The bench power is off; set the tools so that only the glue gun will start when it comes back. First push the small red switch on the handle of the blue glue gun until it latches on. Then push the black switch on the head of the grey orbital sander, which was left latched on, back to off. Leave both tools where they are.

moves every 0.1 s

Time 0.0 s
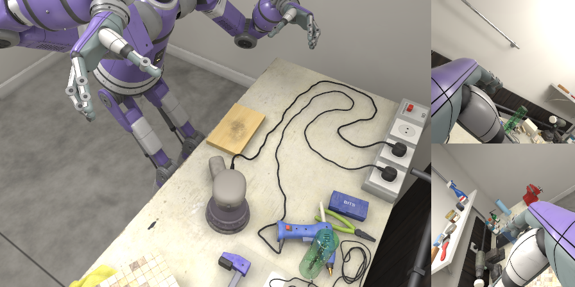C551 R466589351559535428421509440096t515488623i521606624m504606625r487607622e389596409 L556642465455522414415520549096t515512623i521394624m504394625r487393622e534699555

hold
Rt507504501i500503499m500501500
Rt537527501i501509496m500509499r500504499
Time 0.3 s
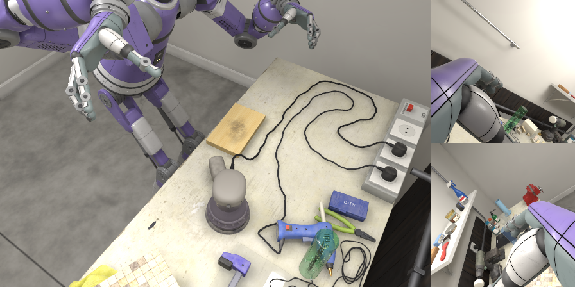C551 R466589351559535428421509440096t516489623i521606624m504606625r487607622e389596409 L556642465455522414415520549096t515512623i521394624m504394625r487393622e534699555

Rt558557487i503525486m500522495r499513495
Rt551582467i505530479m500539482r497528485
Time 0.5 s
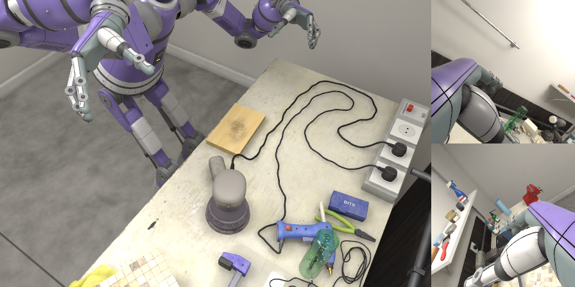C551 R466589351559535428421509440095t538501625i522610622m504612625r487609621e389596409 L556642465455522414415520549096t515512623i521394624m504394625r487393622e534699555

Rt511588453i505530475m500536479r496531480
Rt486562463i503516485r496522484
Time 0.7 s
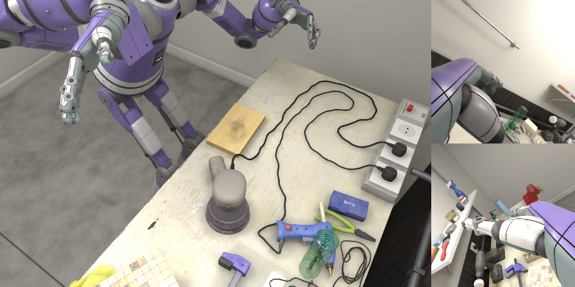C551 R466589351559535428421509440065t580554604i525631610m504638615r486627613e389596409 L556642465455522414415520549096t515512623i521394624m504394625r487393622e534699555

Ri501505495r498509492
Rt488510495i501502498m501499501
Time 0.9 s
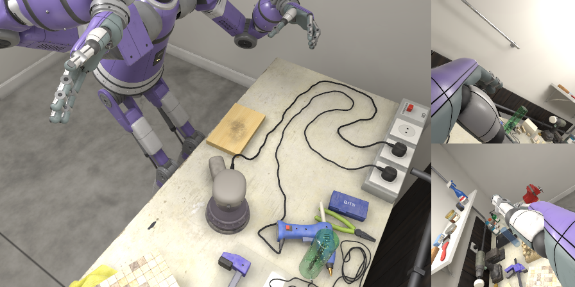C551 R466589351559535428421509440035t566596579i526641600m504651604r483642601e389596409 L556642465455522414415520549096t515512623i521394624m504394625r487393622e534699555

Rt494498506i501492507m501474517r500488510
Rt491489513i502482514m501418517r503439520
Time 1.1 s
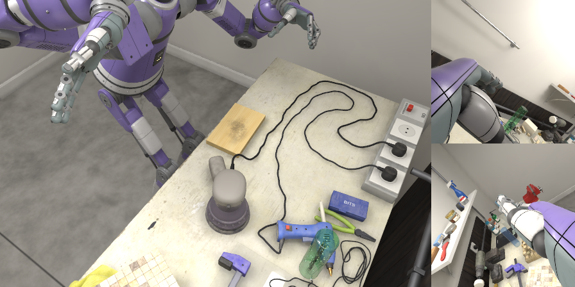C551 R466589351559535428421509440027t559600578i527639602m504646610r483640603e389596409 L556642465455522414415520549096t515512623i521394624m504394625r487393622e534699555

Rt483483516i502473518m501394476r506401491
Rt477482511m501421445r507413449
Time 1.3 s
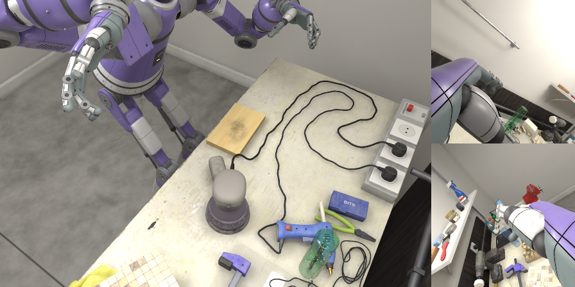C551 R466589351559535428421509440000t551591589i528623614m505571620r487581620e389596409 L556642465455522414415520549096t515512623i521394624m504394625r487393622e534699555

Rt483488506i501488506m501468448r503456442
Rt490493502i500494503m500496477
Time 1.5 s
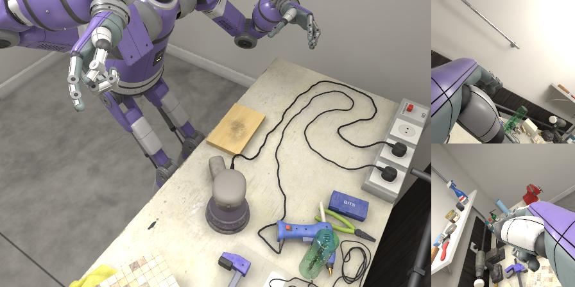C551 R466589351559535428421509440000t536581594i529613620m506540573r490536571e389596409 L556642465455522414415520549096t515512623i521394624m504394625r487393622e534699555

Rm500500493
Rt499498501m500501495r500501495
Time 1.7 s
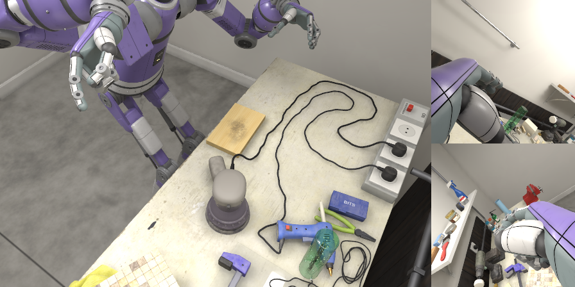C551 R466589351559535428421509440000t533579595i529611621m505540569r490537563e389596409 L556642465455522414415520549096t515512623i521394624m504394625r487393622e534699555

R502503497500497502500t500499500 L500501496
R506509492501494504500 L501503491
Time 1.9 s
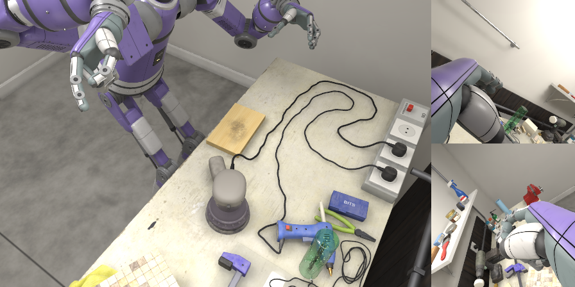C551 R466589351560536428422508438000t533578595i529610622m506541565r490537560e389596408 L556642464455522414415520549096t515512623i521394624m504394625r487393622e534699554

R509516486502490506500 L501506484501501501500
R512523480502486509500 L501507479502501501500
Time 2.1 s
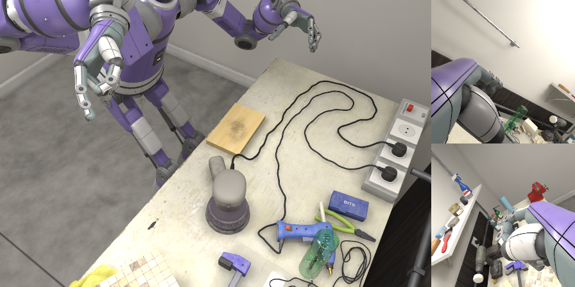C551 R468592348563539433426506433000t533578595i529610622m506541564r490538559e388599406 L556643461454522414416519550096t515512623i521394624m504394625r487393622e534699552

R513526478501483510500 L500508476502501501500
R513527478501483510500 L499508477501501501500
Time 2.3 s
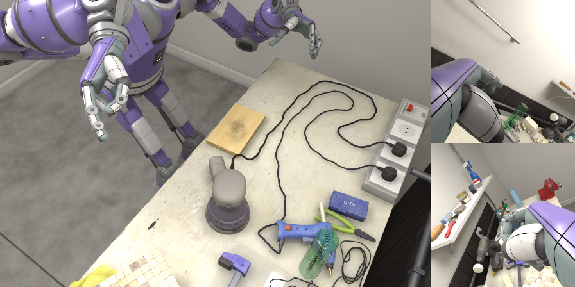C551 R471597345567544440432503427000t533578595i529610622m506541564r490538559e388605402 L556644457454523414416519551096t515512623i521394624m504394625r487393622e535699549

R512528480500483509500 L498508477501501501500
R513529482500483509500 L498508477502500501500
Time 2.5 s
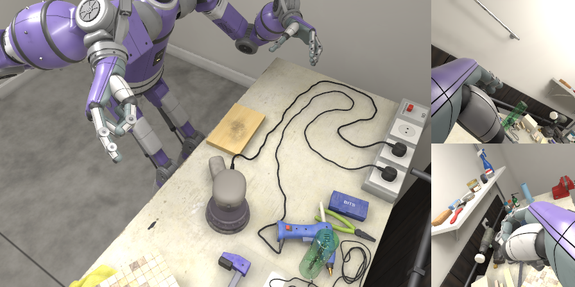C551 R474603340570549449442499419000t533578595i529610622m506541564r490538559e387612399 L556646452452523415416517552096t515512623i521394624m504394625r487393622e536700546

R513530484500482509500e499531488 L497507476502500501500
R513530486499482508500e500529490 L497507477
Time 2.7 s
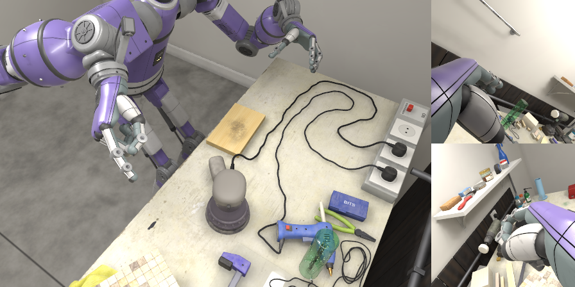C551 R477611336574555461456494410000t533578595i529610622m506541564r490538559e387619396 L555648446452524416416516552096t515512623i521394624m504394625r487393622e536700542

R514529489498482507500e500523493 L496507478501500501500
R515529491498483507500 L496508478502500501500
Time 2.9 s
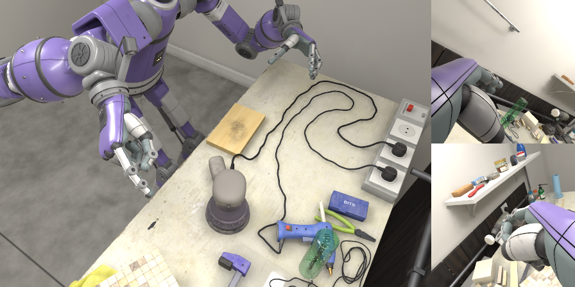C551 R480616335575558468466492406000t533578595i529610622m506541564r490538559e387624395 L554649442452524416416515552096t515512623i521394624m504394625r487393622e536700538

R515530493498482507500 L495508477502500501500
R514529494498482506500 L495507477502500501500
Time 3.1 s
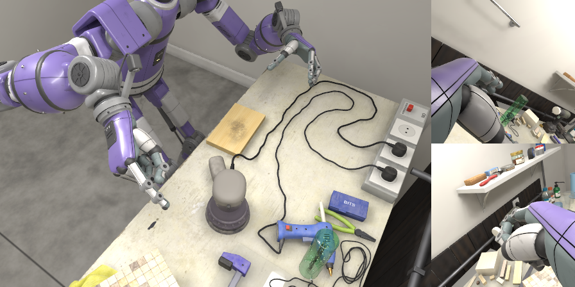C551 R484624333575563479483488402000t533578595i529610622m506541564r490538559e387626394 L553651436451525416416513553096t515512623i521394624m504394625r487393622e536700535

R514529495497482506500 L494506477502500500500
R515529497497482506500 L493506477502500500500
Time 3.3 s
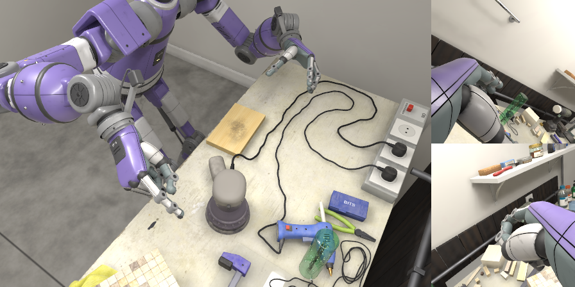C551 R487631332575565488497486401000t533578595i529610622m506541564r490538559e387627394 L552653431451527417416512553096t515512623i521394624m504394625r487393622e535700531

R516528499496482505500 L492506478502500500500
R516527500495481505500 L492506478503500500500
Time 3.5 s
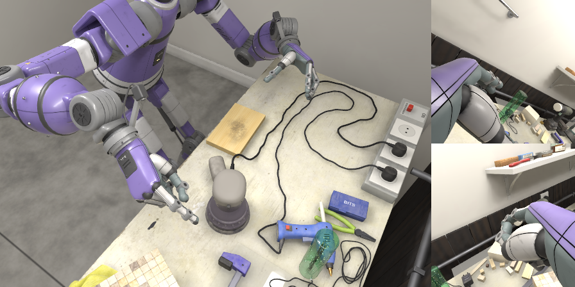C551 R490637332573568496511484402000t533578595i529610622m506541564r490538559e388629393 L550654426451528417416511554096t515512623i521394624m504394625r487393622e535700527

R516526501495481505500 L491505478503499500500
R516527502495482504500 L491504477503499500500
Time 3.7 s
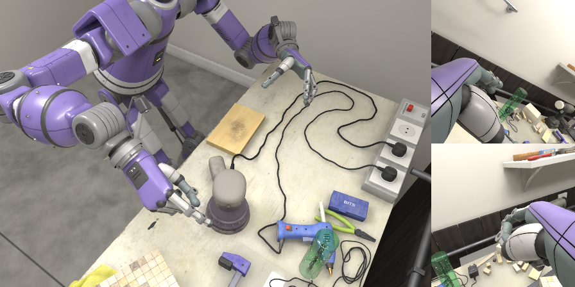C551 R493643333570571504525481405000t533578595i529610622m506541564r490538559e390632391 L548655422451530418416510553096t515512623i521394624m504394625r487393622e534700523

R516526504494482504500 L490504478503499500500e504493487
R516524505494482504500 L490503478503499500500e510489492
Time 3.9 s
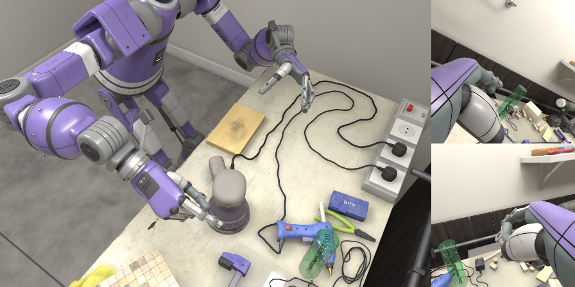C551 R497648334567573510538478410000t533578595i529610622m506541564r490538559e392635389 L546656417452531418416509553096t515512623i521394624m504394625r487393622e535699520

R516523505493482503500 L490504479504498500500e511488491
R516522505493482503500 L489503479504498500500e509488489
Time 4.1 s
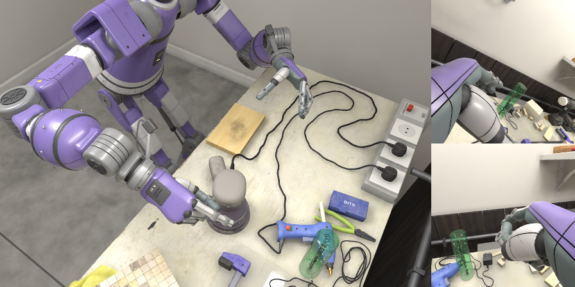C551 R500653335564575516550475417000t533578595i529610622m506541564r490538559e395640387 L544657412453534419415507552096t515512623i521394624m504394625r487393622e537696518

R516522506492482503500 L487501479504498499500e509486487
R517521507491482503500 L486500479505498499500e509484485
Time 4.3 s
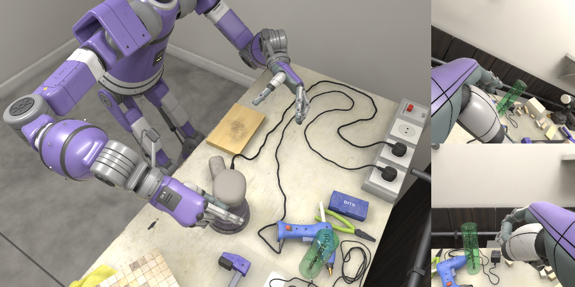C551 R504658336560578520561472426000t533578595i529610622m506541564r490538559e400645385 L541658407454536419414506551096t515512623i521394624m504394625r487393622e539693515

R517520507491483503500 L486501480505497499500e508483484
R517519507491483502500 L486500480505496499500e507482482
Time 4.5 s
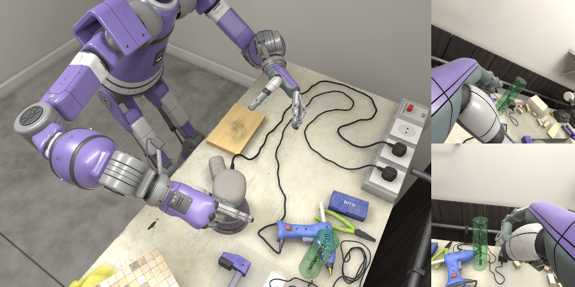C551 R507663338555580522571469437000t533578595i529610622m506541564r490538559e404650384 L538658403456540420413505550096t515512623i521394624m504394625r487393622e541690512

R517518506490483502500 L485500480506496499500e507481481
R517518507489483502500 L484500481507496498500e503482477
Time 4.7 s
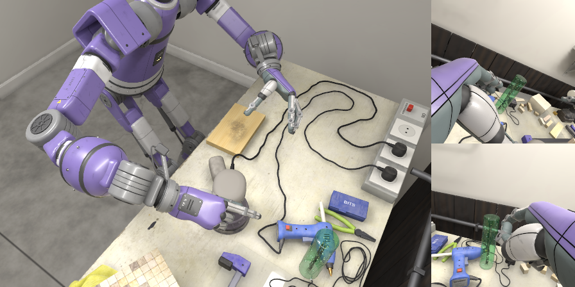C551 R510667339551583523578466448000t533578595i529610622m506541564r490538559e409655383 L535658399459544420412503547096t515512623i521394624m504394625r487393622e542686508

R517516507489483502500 L483500482507496498500e497486475
R516516506489484502500 L484502483507495498500e492489475
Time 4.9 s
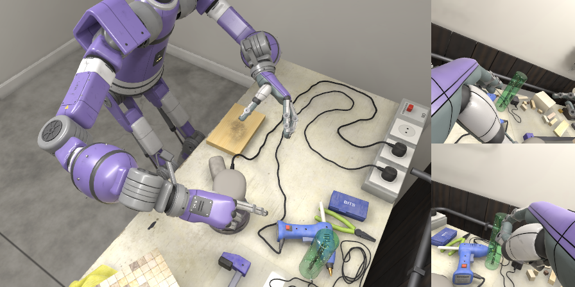C551 R513670340548585523583463458000t533578595i529610622m506541564r490538559e415658382 L533658396461547421411503546096t515512623i521394624m504394625r487393622e542683503

R517516505488484502500 L483504483507495498500e490490475
R517515504488485502500 L484506484507495498500
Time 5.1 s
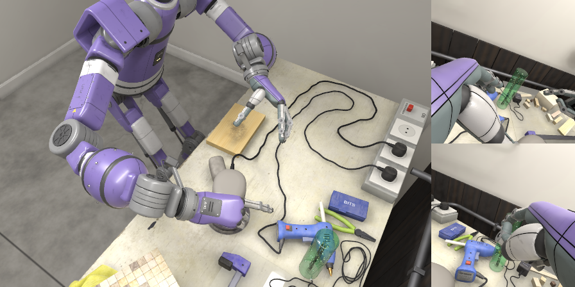C551 R517674342544588520589461475000t533578595i529610622m506541564r490538559e421661382 L528659391465553422409501542096t515512623i521394624m504394625r487393622e540680497

R517515504487485501500 L484509484507495498500e492489479
R516515503487486501500 L485510485506496498500e496485483
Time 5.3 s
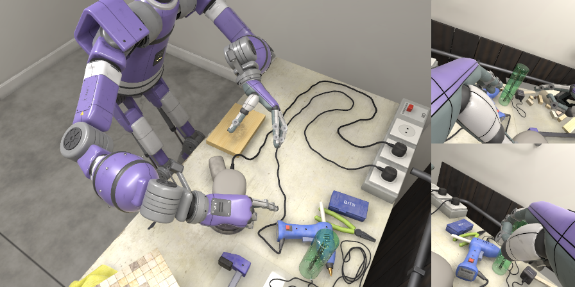C551 R521677343541590517591461489000t533578595i529610622m506541564r490538559e426662382 L525661388469557424408501538096t515512623i521394624m504394625r487393622e538678492

R517517503487486502500 L485513485506496498500e498484485
R517517502486486502500 L487514486505496499500e498484487
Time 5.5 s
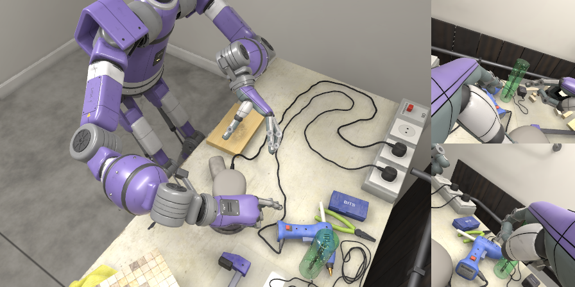C551 R524681343538592512592461502000t533578595i529610622m506541564r490538559e432663382 L522664385472561426407500536096t515512623i521394624m504394625r487393622e537675489

R517519501485486502500 L487515485504497499500e498485488
R516520499485487501500 L487514485e498485489
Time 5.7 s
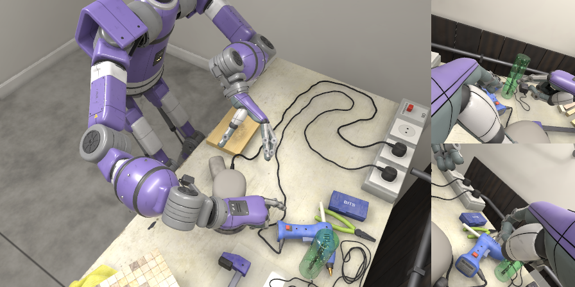C551 R528685343536593506592464516000t533578595i529610622m506541564r490538559e437664382 L519667382474563427406500533096t515512623i521394624m504394625r487393622e536671487

R514522499487488502500 L487513486501499500500e497487490
R512520498488490502500 L489510487e497488491
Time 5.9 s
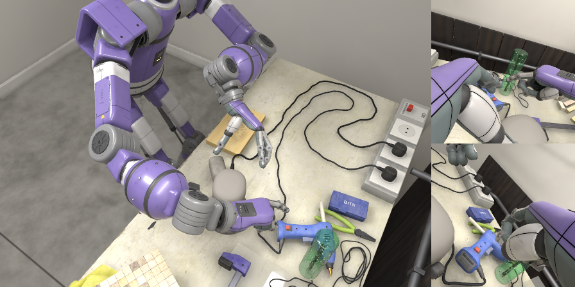C551 R531689342535594500590467528000t533578595i529610622m506541564r490538559e442664383 L516670379475564427405500532096t515512623i521394624m504394625r487393622e536669484

R510519498490491501500 L491508489e498489492
R508515498492493501500 L493507492e499491494
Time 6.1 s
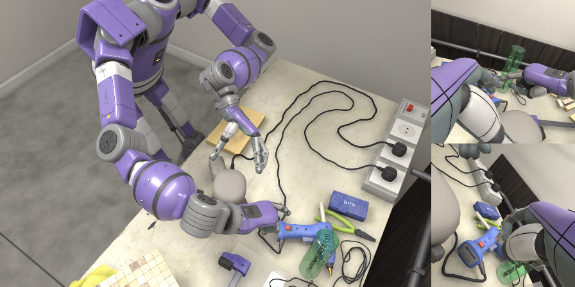C551 R533694342534594495588470537000t533578595i529610622m506541564r490538559e446664383 L514672376475564427405500532096t515512623i521394624m504394625r487393622e535666483

R505509499495496501500 L496504495
hold
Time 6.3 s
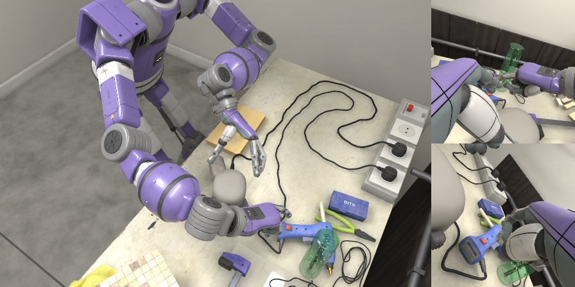C551 R535696341533594493587472541000t533578595i529610622m506541564r490538559e448664384 L513673375475564427405500532096t515512623i521394624m504394625r487393622e535665482

R500501500
hold
hold
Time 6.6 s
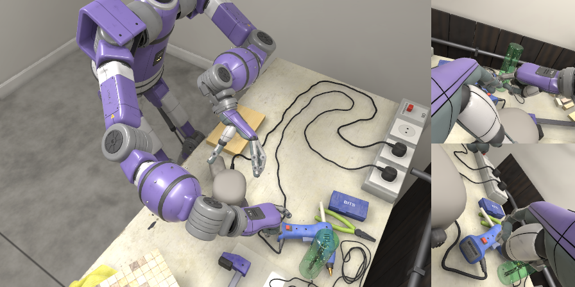C551 R535696341533594492587473541000t533578595i529610622m506541564r490538559e448664384 L513673375475564427405500532096t515512623i521394624m504394625r487393622e535665482

R501507500 L500502499
R502518500 L499504498e501496499
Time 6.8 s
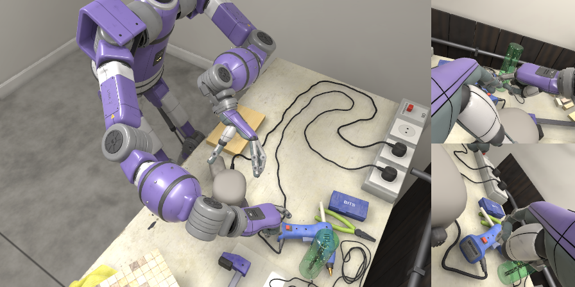C551 R535697341533594492587473541000t533578595i529610622m506541564r490538559e448665384 L513673375475564427405500532096t515512623i521394624m504394625r487393622e535665482

R502525500 L498506497e502493499
R502526499 L499507496e501493498
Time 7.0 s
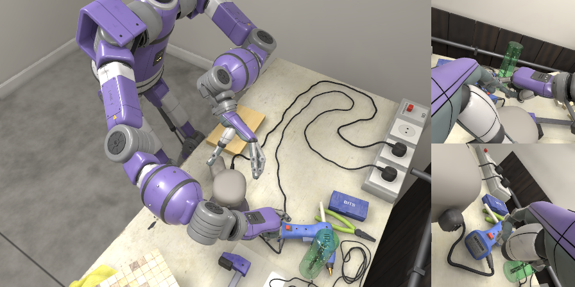C551 R535701341533594492587473541000t533578595i529610622m506541564r490538559e449666385 L513674374475564427405500532096t515512623i521394624m504394625r487393622e535664482

R502523500 L499508496e500495498
R502518500499501500500 L499508496e500495498
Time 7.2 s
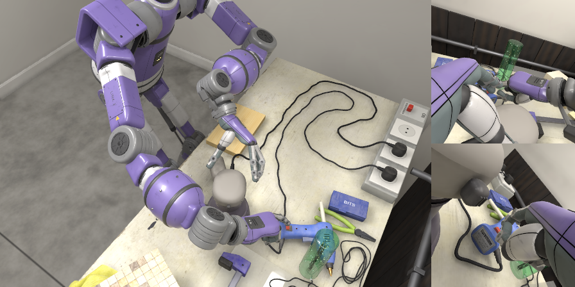C551 R536708341533594493587473541000t533578595i529610622m506541564r490538559e451668386 L513676373475564427405500532096t515512623i521394624m504394625r487393622e535663481

R500515499 L498508496e499495497
R498514499 L498508495e498496497
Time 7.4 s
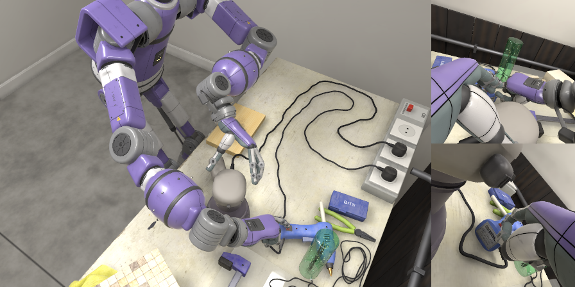C551 R536710341533594492587473541000t533578595i529610621m506541564r490538559e451669386 L513678372475564427405500532096t515512623i521394624m504394625r487393622e535661481

R496516499500500500500 L499508495501500500500e498496497
R496518499 L499508495e499495497
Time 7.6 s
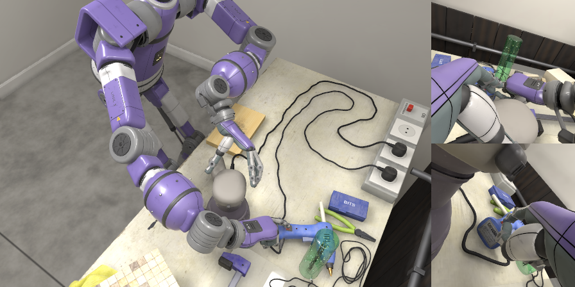C551 R535711341535593492587471540000t533578595i528615619m506541564r490538559e451670387 L512679371475564427405500532096t515512623i521394624m504394625r487393622e535661480

R498519499i501494502 L500509495e499495497
R501518499i502490504 L500508494e498496497
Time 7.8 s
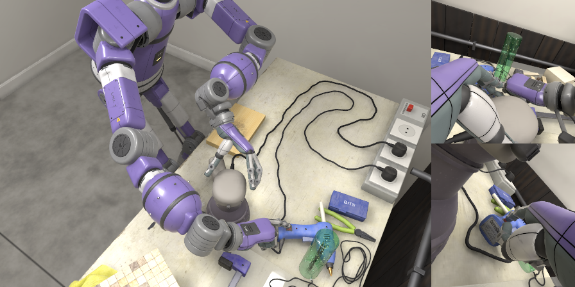C551 R535713341537593493586469540000t533578595i527623615m506541564r490538559e451670387 L512682370475564428405500532096t515512623i521394624m504394625r487393622e535660479

R504515499i502486507 L500507494e497498497
R505513500i502481509 L499507495e497500498
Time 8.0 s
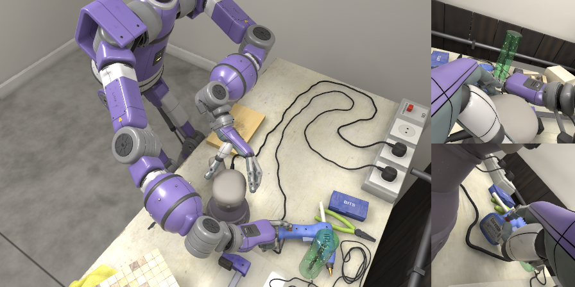C551 R535714340538592493586468540000t533578595i527624614m506541564r490538559e453670387 L511683369475564428405500532096t515512623i521394624m504394625r487393622e534659479

R506513501i502479510 L500507496
R507513500i502476510 L501506496
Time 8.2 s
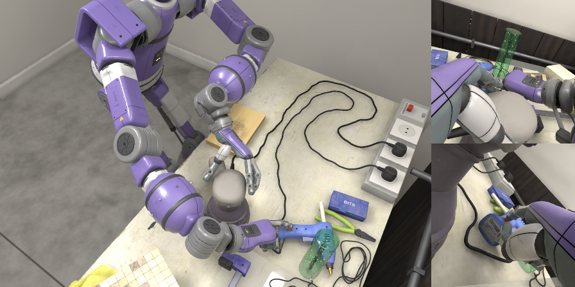C551 R536714340539592494585467540000t533578595i527622615m506541564r490538559e454669387 L511684369475564428405500532096t515512623i521394624m504394625r487393622e533659478

R506513500i503478509
R504514500i503477509
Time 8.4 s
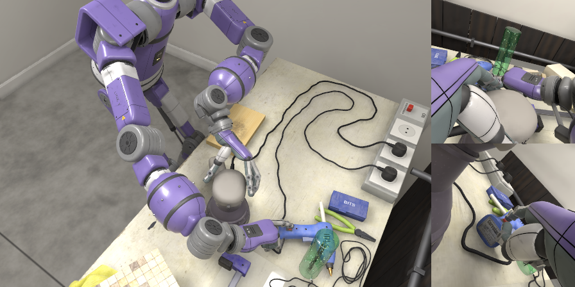C551 R537714340539592494585466540000t533578595i528621616m506541564r490538559e456669388 L511685368475564428405500532096t515512623i521394624m504394625r487393622e533660478

Ri502476509
Ri501475509
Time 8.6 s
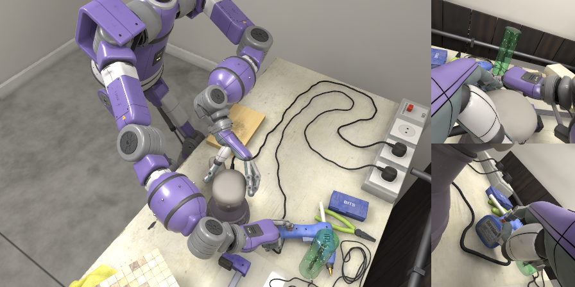C551 R537713340539592494585466540000t533578595i529619617m506541564r490538559e456668388 L511685368475564428405500532096t515512623i521394624m504394625r487393622e533660478

Ri501474508
Ri500474508
Ri500473508 L502502498
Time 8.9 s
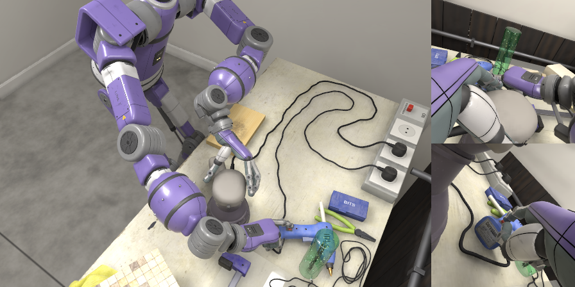C551 R538713341540592494585466540000t533578595i530617618m506541564r490538559e456668388 L511685368475564428405500532096t515512623i521394624m504394625r487393622e533660478

Ri500472508 L503502497
Ri500471508 L503502497
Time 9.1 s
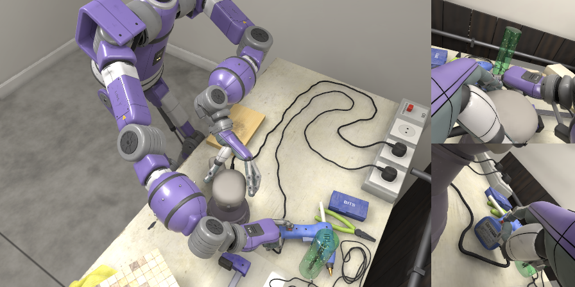C551 R538713341540592494585466540000t533578595i530616619m506541564r490538559e456668388 L511685368475564428405500532096t515512623i521394624m504394625r487393622e533660478

hold
hold
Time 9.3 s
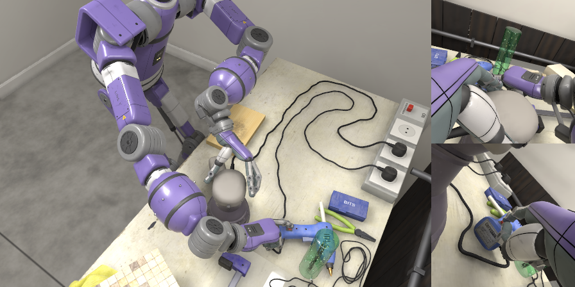C551 R538713341540592494585465540000t533578595i530615619m506541564r490538559e456668388 L511685368475564428405500532096t515512623i521394624m504394625r487393622e533660478

R502511500i499471507 Lt500499500i500501500m500502500r500502500
R505503501i499471507 Lt500496501i500505501m500505500r500505500
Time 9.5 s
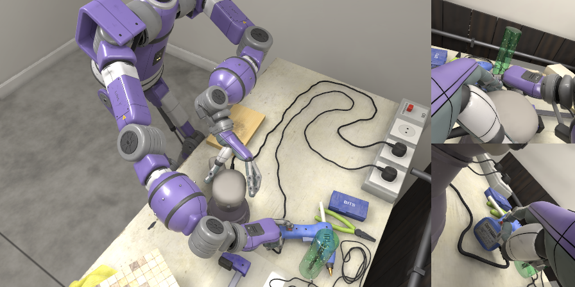C551 R538712341539592494585466540000t533578595i530613620m506541564r490538559e456668388 L511685368475564428405500532096t515512623i521395624m504394625r487394622e533660478

R507498502i499471506 Li500505501r500505500
R506493501i498475505 Lt500492501i500507501m500505500r500505500
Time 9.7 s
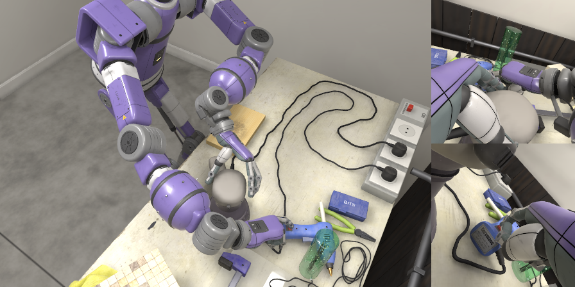C551 R540710342537593494586468540000t533578595i530603623m506541564r490538559e456668387 L512685368475564428405500532096t515509624i521399625m504398625r488398622e533660478

R500485499i497479503 Li500506500m500505500r500505500
R492475497i498485501 Lt500494500i500505500m500505500r500505500
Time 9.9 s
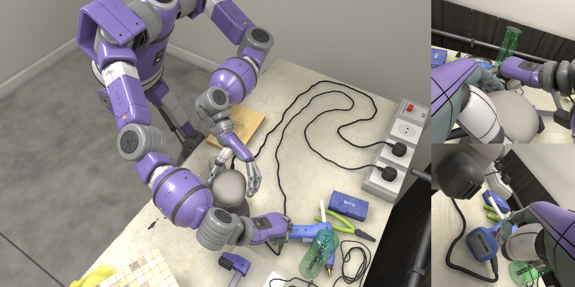C551 R541708342536593493586470540000t533578595i529594625m506541564r490538559e456667387 L512685368475564428405500532090t515505624i521402626m504400625r488399622e533660478

R479466495499502499500i499494500 L500500500500500499500t500501500i500504500m500505500r500505500
R467462494500504495500i502518497 L500500500t500501500i500505500m500505500r500505500
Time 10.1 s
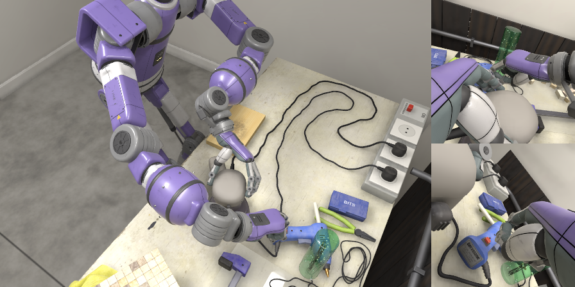C551 R538702341534594492587471540000t533577595i528585626m506541564r490538559e450666385 L511685367475564428405500532085t515504624i521405625m504403625r488403622e533660478

R456467494501504493500i502523496e443501492 Li500505500m500505500r500505500
R450474495501504493500i500521496e440499495 Li500505500m500505500r500505500
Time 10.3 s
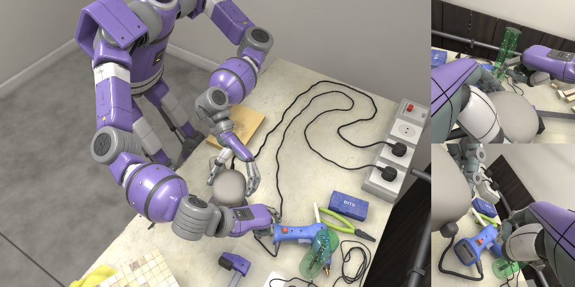C551 R530694340538592490587468537000t533578595i529594625m506541564r490538559e438667383 L512685367476565428405500532084t515506624i521408625m504406625r488406622e533660478

R447483499501504493500e437498501 Li500499500m500505500r500505500
R446489502500504493500 Lt500497501i500501500m500501500r500506500
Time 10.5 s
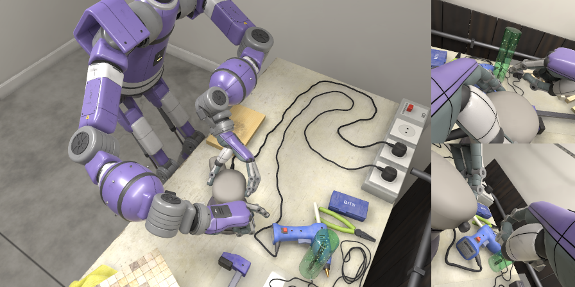C551 R517688339544589489586462533000t533578595i529609622m506541564r490538559e424666383 L512685367476565428405500532082t515506624i521409625m504409625r488410622e533660478

R456496505500503494500 Lt500480502i500510501m500504500r500504500
R469501507501501496500 Lt501464500i500520499m500509499
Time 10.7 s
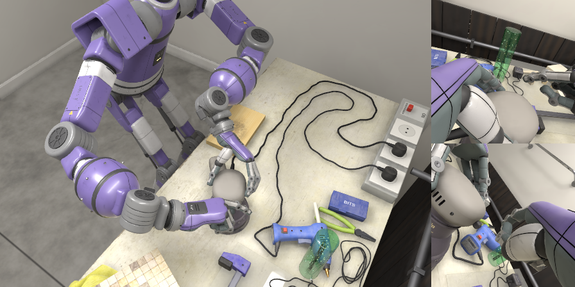C551 R507687340548587487585458531000t533578595i528609622m506541564r490538559e412665385 L512685367476565428405500532080t515504625i521409625m504408625r488413622e532660478

R485503505 Lt502453496i499527498m500514499
R495502501 Li499528498m500515499r500507500
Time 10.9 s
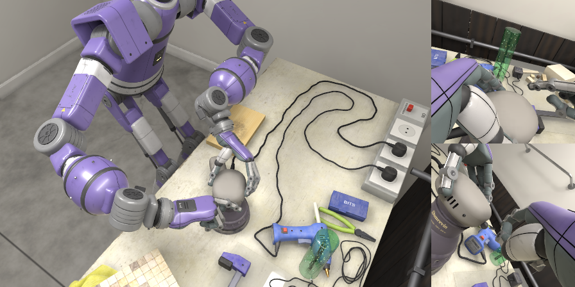C551 R503687341549586488584456531000t533578595i528609622m506541564r490538559e407664386 L511685368475565428405500532078t515501625i522409625m504408625r488413622e532660478

L501501500m500515498
Lt503456495
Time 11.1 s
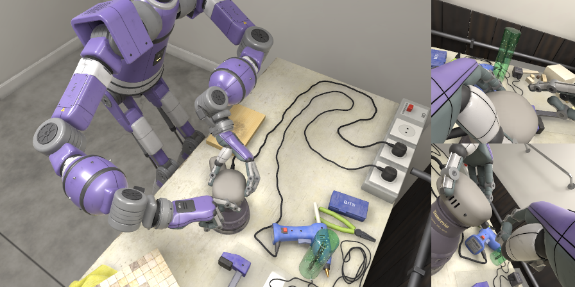C551 R503687341549586488584456531000t533578595i528609622m506541564r490538559e407664386 L511685368476565428405501532077t515501625i522410625m504408625r487414622e532660478

Lr501507499
hold
L500501501r501505500
Lr500503500
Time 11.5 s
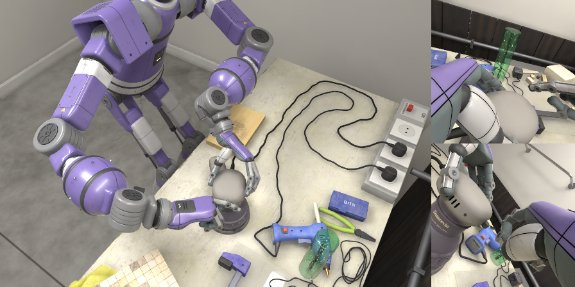C551 R503687341549586488584456531000t533578595i528609622m506541564r490538559e407664386 L511685368476565428405501532077t515501625i522409625m504408625r487414622e533660478

hold
Lr500506500
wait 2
R499506504
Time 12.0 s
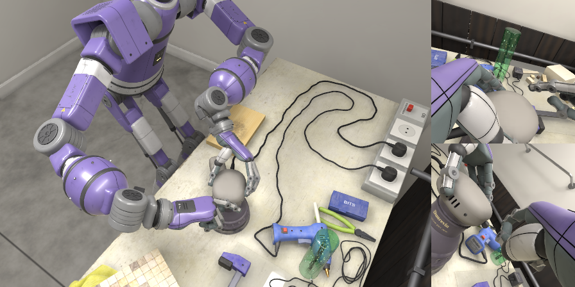C551 R503687341549586488584456531000t533578595i528609622m506541564r490538559e407664386 L511685368476565427405501532077t515501625i522409626m504408625r487415622e533660478

R499512507
R499514508
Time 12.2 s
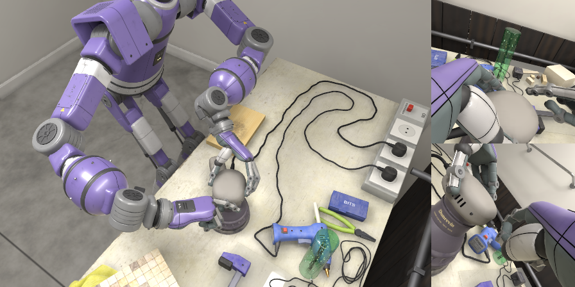C551 R503690342549587488585457531000t533578595i528609622m506541564r490538559e406664387 L511685368476565428405501532077t516501625i522409626m504408625r487415622e533660478

R499512508500501500500
R498509507
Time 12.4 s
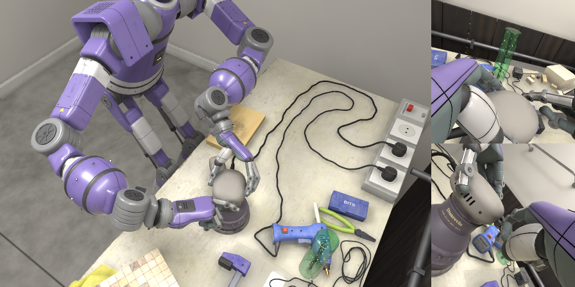C551 R502693344549587488585457531000t533578595i528609622m506541564r490538559e404665388 L511685368476565428405501532077t516501625i522409626m504408625r487415622e533660478

R497505505
R495502503
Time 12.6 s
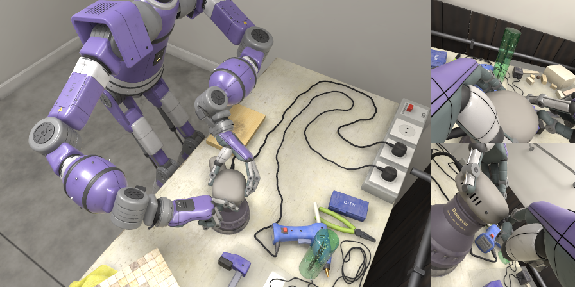C551 R502694345549586488585456530000t533578595i528610621m506541564r490538559e403665388 L511685368476565428405501532077t516501625i522409626m504408625r487415622e533660478

R494501502i501500500e494494500
R492501502i502499500
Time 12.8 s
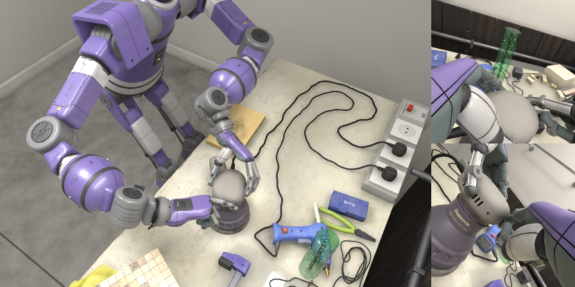C551 R501694345549586488585456530000t533578595i527612621m506541564r490538559e402664388 L511685368476565428405501533077t515501625i522409626m504408625r487415622e533660478

R491501502
R490501502i503496501
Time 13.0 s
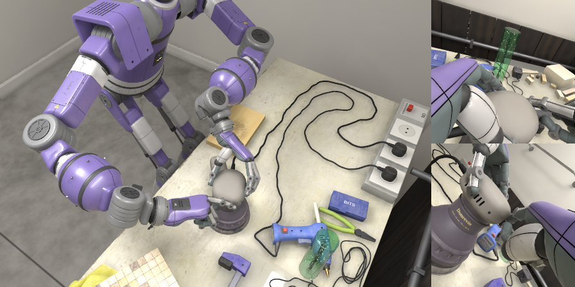C551 R499694346548587488585457530000t533578595i527614620m506541564r490538559e400662389 L511685368475564428406501533077t515501625i522409626m504408625r487415622e533660478

R490500502i503494502
R491501502i504494502 Li498528497r502505500
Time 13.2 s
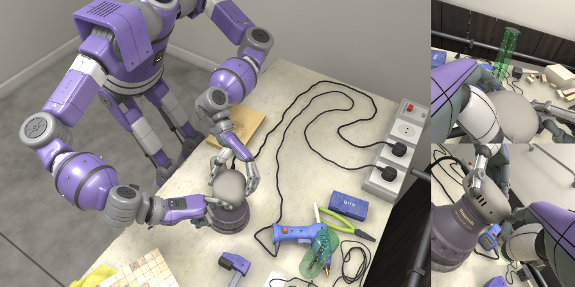C551 R497694346549587488585456529000t533578595i527613620m506541564r490538559e398661389 L511685368475565428406501533077t515501625i522410626m504408625r487415622e533660478

R492501502
R493501502i505494502 L500501501
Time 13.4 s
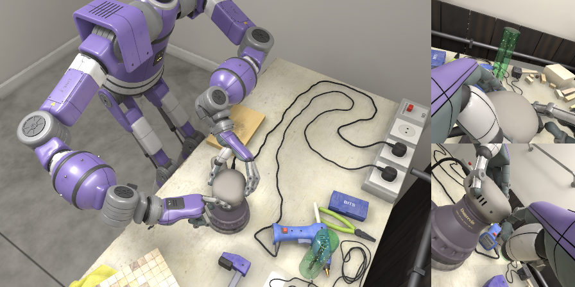C551 R496694346549587488585456529000t533578595i527614619m506541564r490538559e397661389 L511685368475564428406501534077t514502625i522410625m505408625r488414622e533660478

Li497527498r501506499
hold
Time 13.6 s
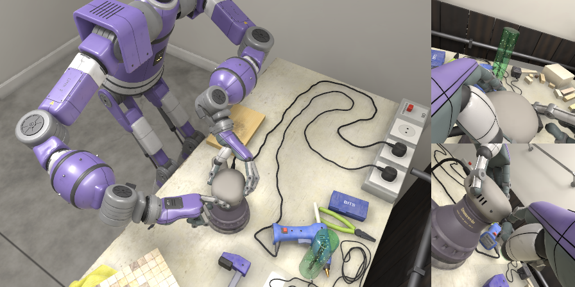C551 R496694346548587488585457529000t533578595i527615619m506541564r490538559e397660390 L511685368475564428406501534077t513502624i523410625m505408625r488414622e533660478

Ri506492503
Ri506491503 L499500500500500500500t506455496
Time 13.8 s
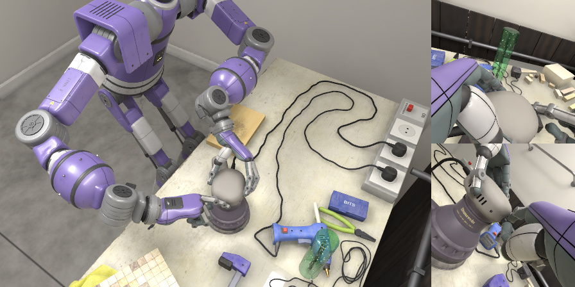C551 R496694346548587488585457529000t533578595i528615619m506541564r490538559e396660390 L511685368474564428406501534077t513502624i522410626m505408625r488414622e533660478

Ri506490504
Ri505489504 L500500500
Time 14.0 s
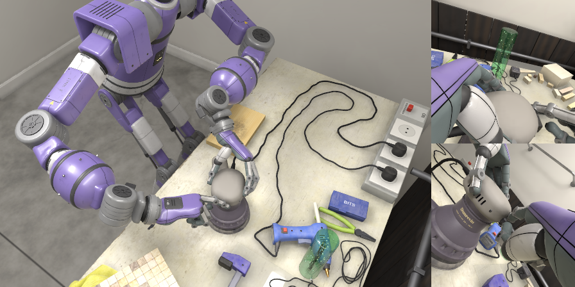C551 R496693346548587488585456529000t533578595i528614619m506541564r490538559e396660390 L511685368474564428406501535077t513502625i522410626m505408625r488414622e533660478

Ri505489504
Ri505487504 L499500500500500500500
Ri505487505 Lt507455496
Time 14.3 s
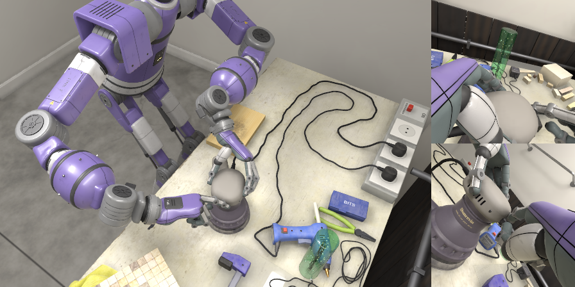C551 R496693346549587488585456528000t533578595i528614620m506541564r490538559e396660390 L511685368474564428407502535077t513502625i522410626m505408625r488414622e533660479

Ri505486505
Ri504486505
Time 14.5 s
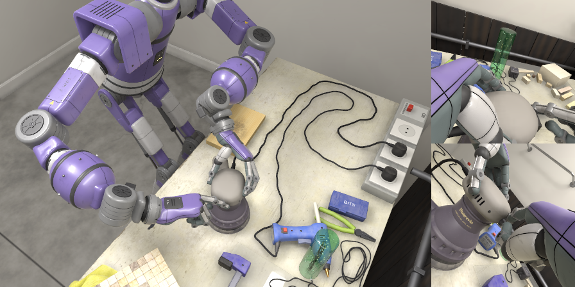C551 R496693346549586488585456528000t533578595i529612621m506541564r490538559e396660390 L511685368473564428407502537077t514502625i522410626m504409625r488415621e534660479

Ri504487504 Lt507457497i498525498m500514499r500505500
R499503497 Lt503479501i499512500m500506500r500502500
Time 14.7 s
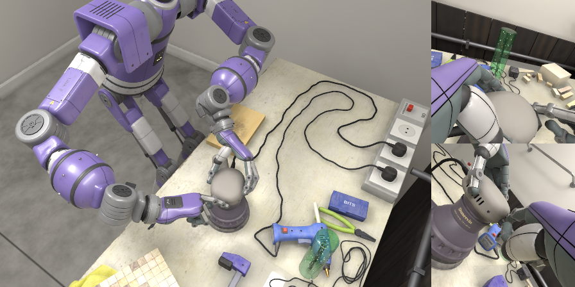C551 R496693346549586488585456529000t533578595i530611621m506541564r490538559e396660390 L511685368473564428407502537077t514502625i522410626m504409625r488415621e534660479

R502502492i503486504 Lt500499500i500499500m500499500r500499500
R504499487i501488504 L501498500501498501500t500501500m500499500
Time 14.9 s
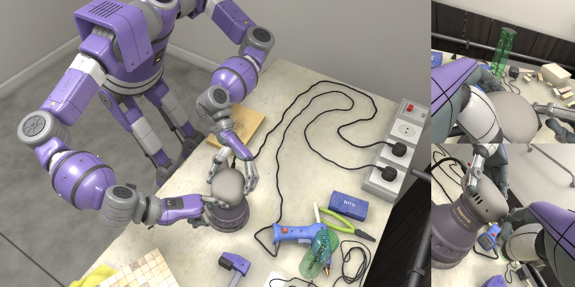C551 R496693345549586488585456529000t533578595i533610621m506541564r490538559e398661389 L511685368473564428407502536079t514503624i522410626m504408626r487414622e534660479

R504494482i500488503 L503495503501496501500t500501500i500498500m500498500r501498500e502492499
R504484479i498499500 L503487508t501502500i500498500m500498500r501498500e508483502
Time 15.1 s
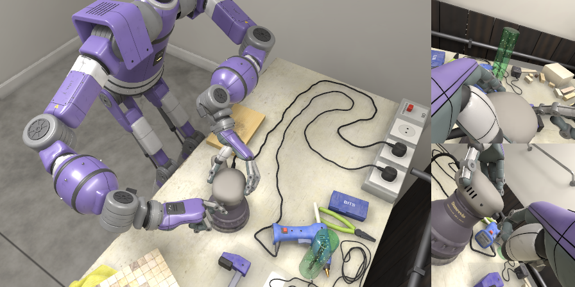C551 R497693343549587488585456530000t533578595i533601624m506541564r490538559e402663388 L511685368474565428406501535082t513504624i522408626m504407625r487413622e534659479

R503474477i497507498 L504479515t500502500i500497500m500497500r501497500e514480507
R501469478i496510497 L505474521t501507499i500489499m500489500r500488500e517483512
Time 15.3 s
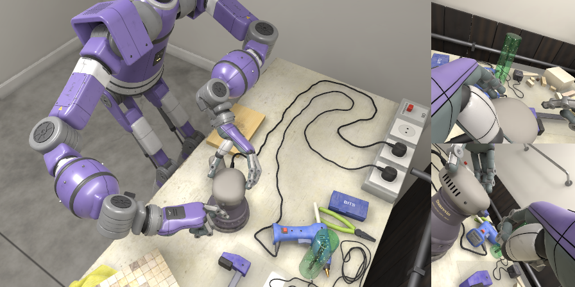C551 R498688338549587488585456530000t533578595i532600624m506541564r490538559e406662386 L512681371475564428406501533084t514505624i522407626m504406625r488411622e537654480

R499466480i497508498 L505470526i500488499m500489500r500485500e520479515
R497463483 L505469531t501505499e521477518
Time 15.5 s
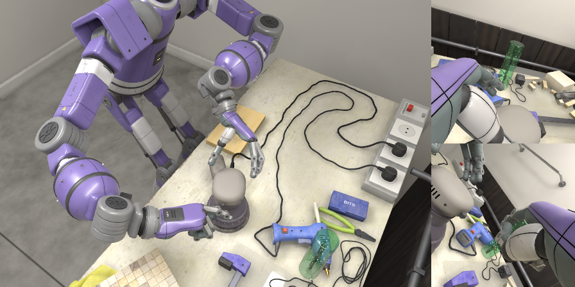C551 R498681333549587488585456530000t533578595i529607622m506541564r490538559e411661384 L513675375475564428406501533094t514509624i522400625m504399626r488404622e541650483

R495463487 L504471535501500501500i499497499r500492500e521482522
R495466490 L502475532m500499500e516487519
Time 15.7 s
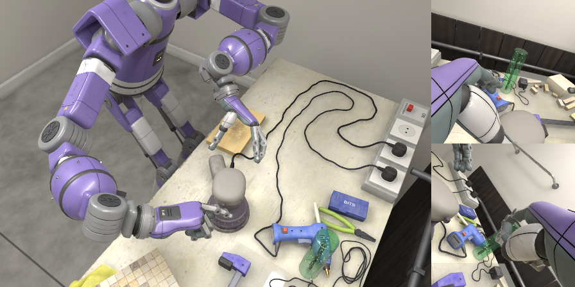C551 R497673330549586488585456530000t533578595i528610622m506541564r490538559e414658382 L514669382475564428405501533096t514512623i522395624m504395626r488396622e546646488

R497475494 L501483525e512491515
R498486496 L501490514i500499500
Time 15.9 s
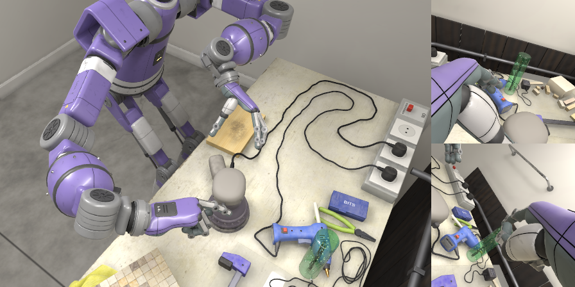C551 R496666328549586488585456530000t533578595i528610622m506541564r490538559e416656382 L514664389475564428405500533096t515512623i521395624m504394626r488393622e548644491

R499494498
L500499501
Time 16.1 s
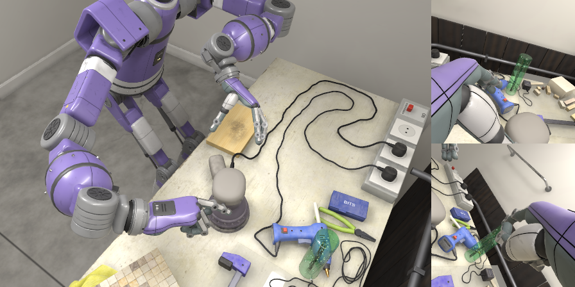C551 R495664327549587488585456530000t533578595i528610622m506541564r490538559e416655381 L515662392475565428405500533096t515512623i521394624m504394626r488393622e549644492

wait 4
L499500500
hold
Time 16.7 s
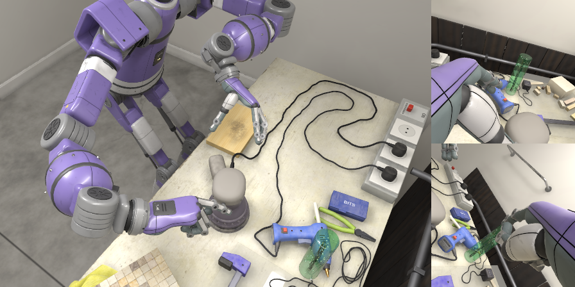C551 R496664327549587488585457530000t533578595i528610622m506541564r490538559e416655381 L515662392475565428406500533096t515512623i521394624m504394626r488393622e549644492

hold
hold
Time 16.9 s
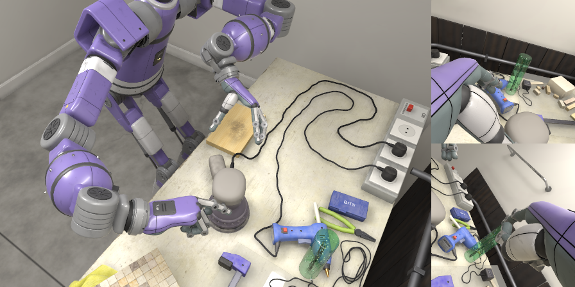C551 R495664327549587488585456530000t533578595i528610622m506541564r490538559e416655381 L514662392475565428406500533096t515512623i521394624m504394626r488393622e549644492

hold
hold
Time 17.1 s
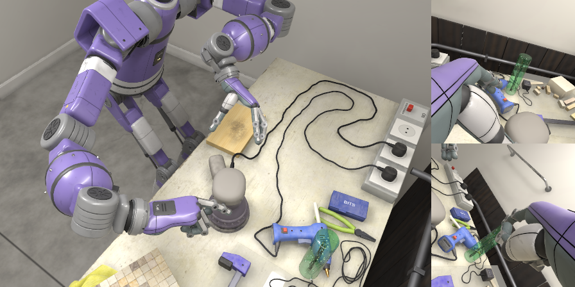C551 R495664327549587488585457530000t533578595i528610622m506541564r490538559e416655381 L514662392475565428406500533096t515512623i521394624m504394626r488393622e549644492

hold
hold
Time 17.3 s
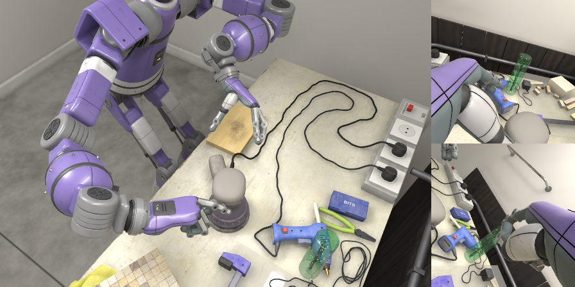C551 R495664327549587488585457530000t533578595i528610622m506541564r490538559e416655381 L514662392475565428406500533096t515512623i521394624m504394626r488393622e549644492

hold
hold
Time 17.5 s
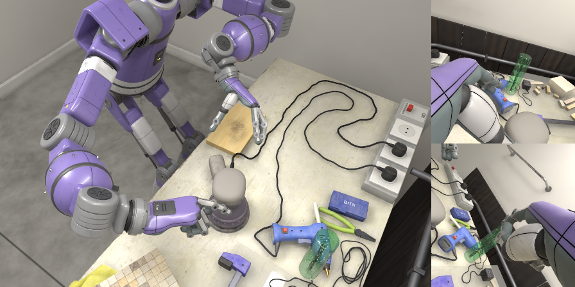C551 R495664327549587488585457530000t533578595i528610622m506541564r490538559e416655381 L514662392475565428406500533096t515512623i521394624m504394626r488393622e549644492

done
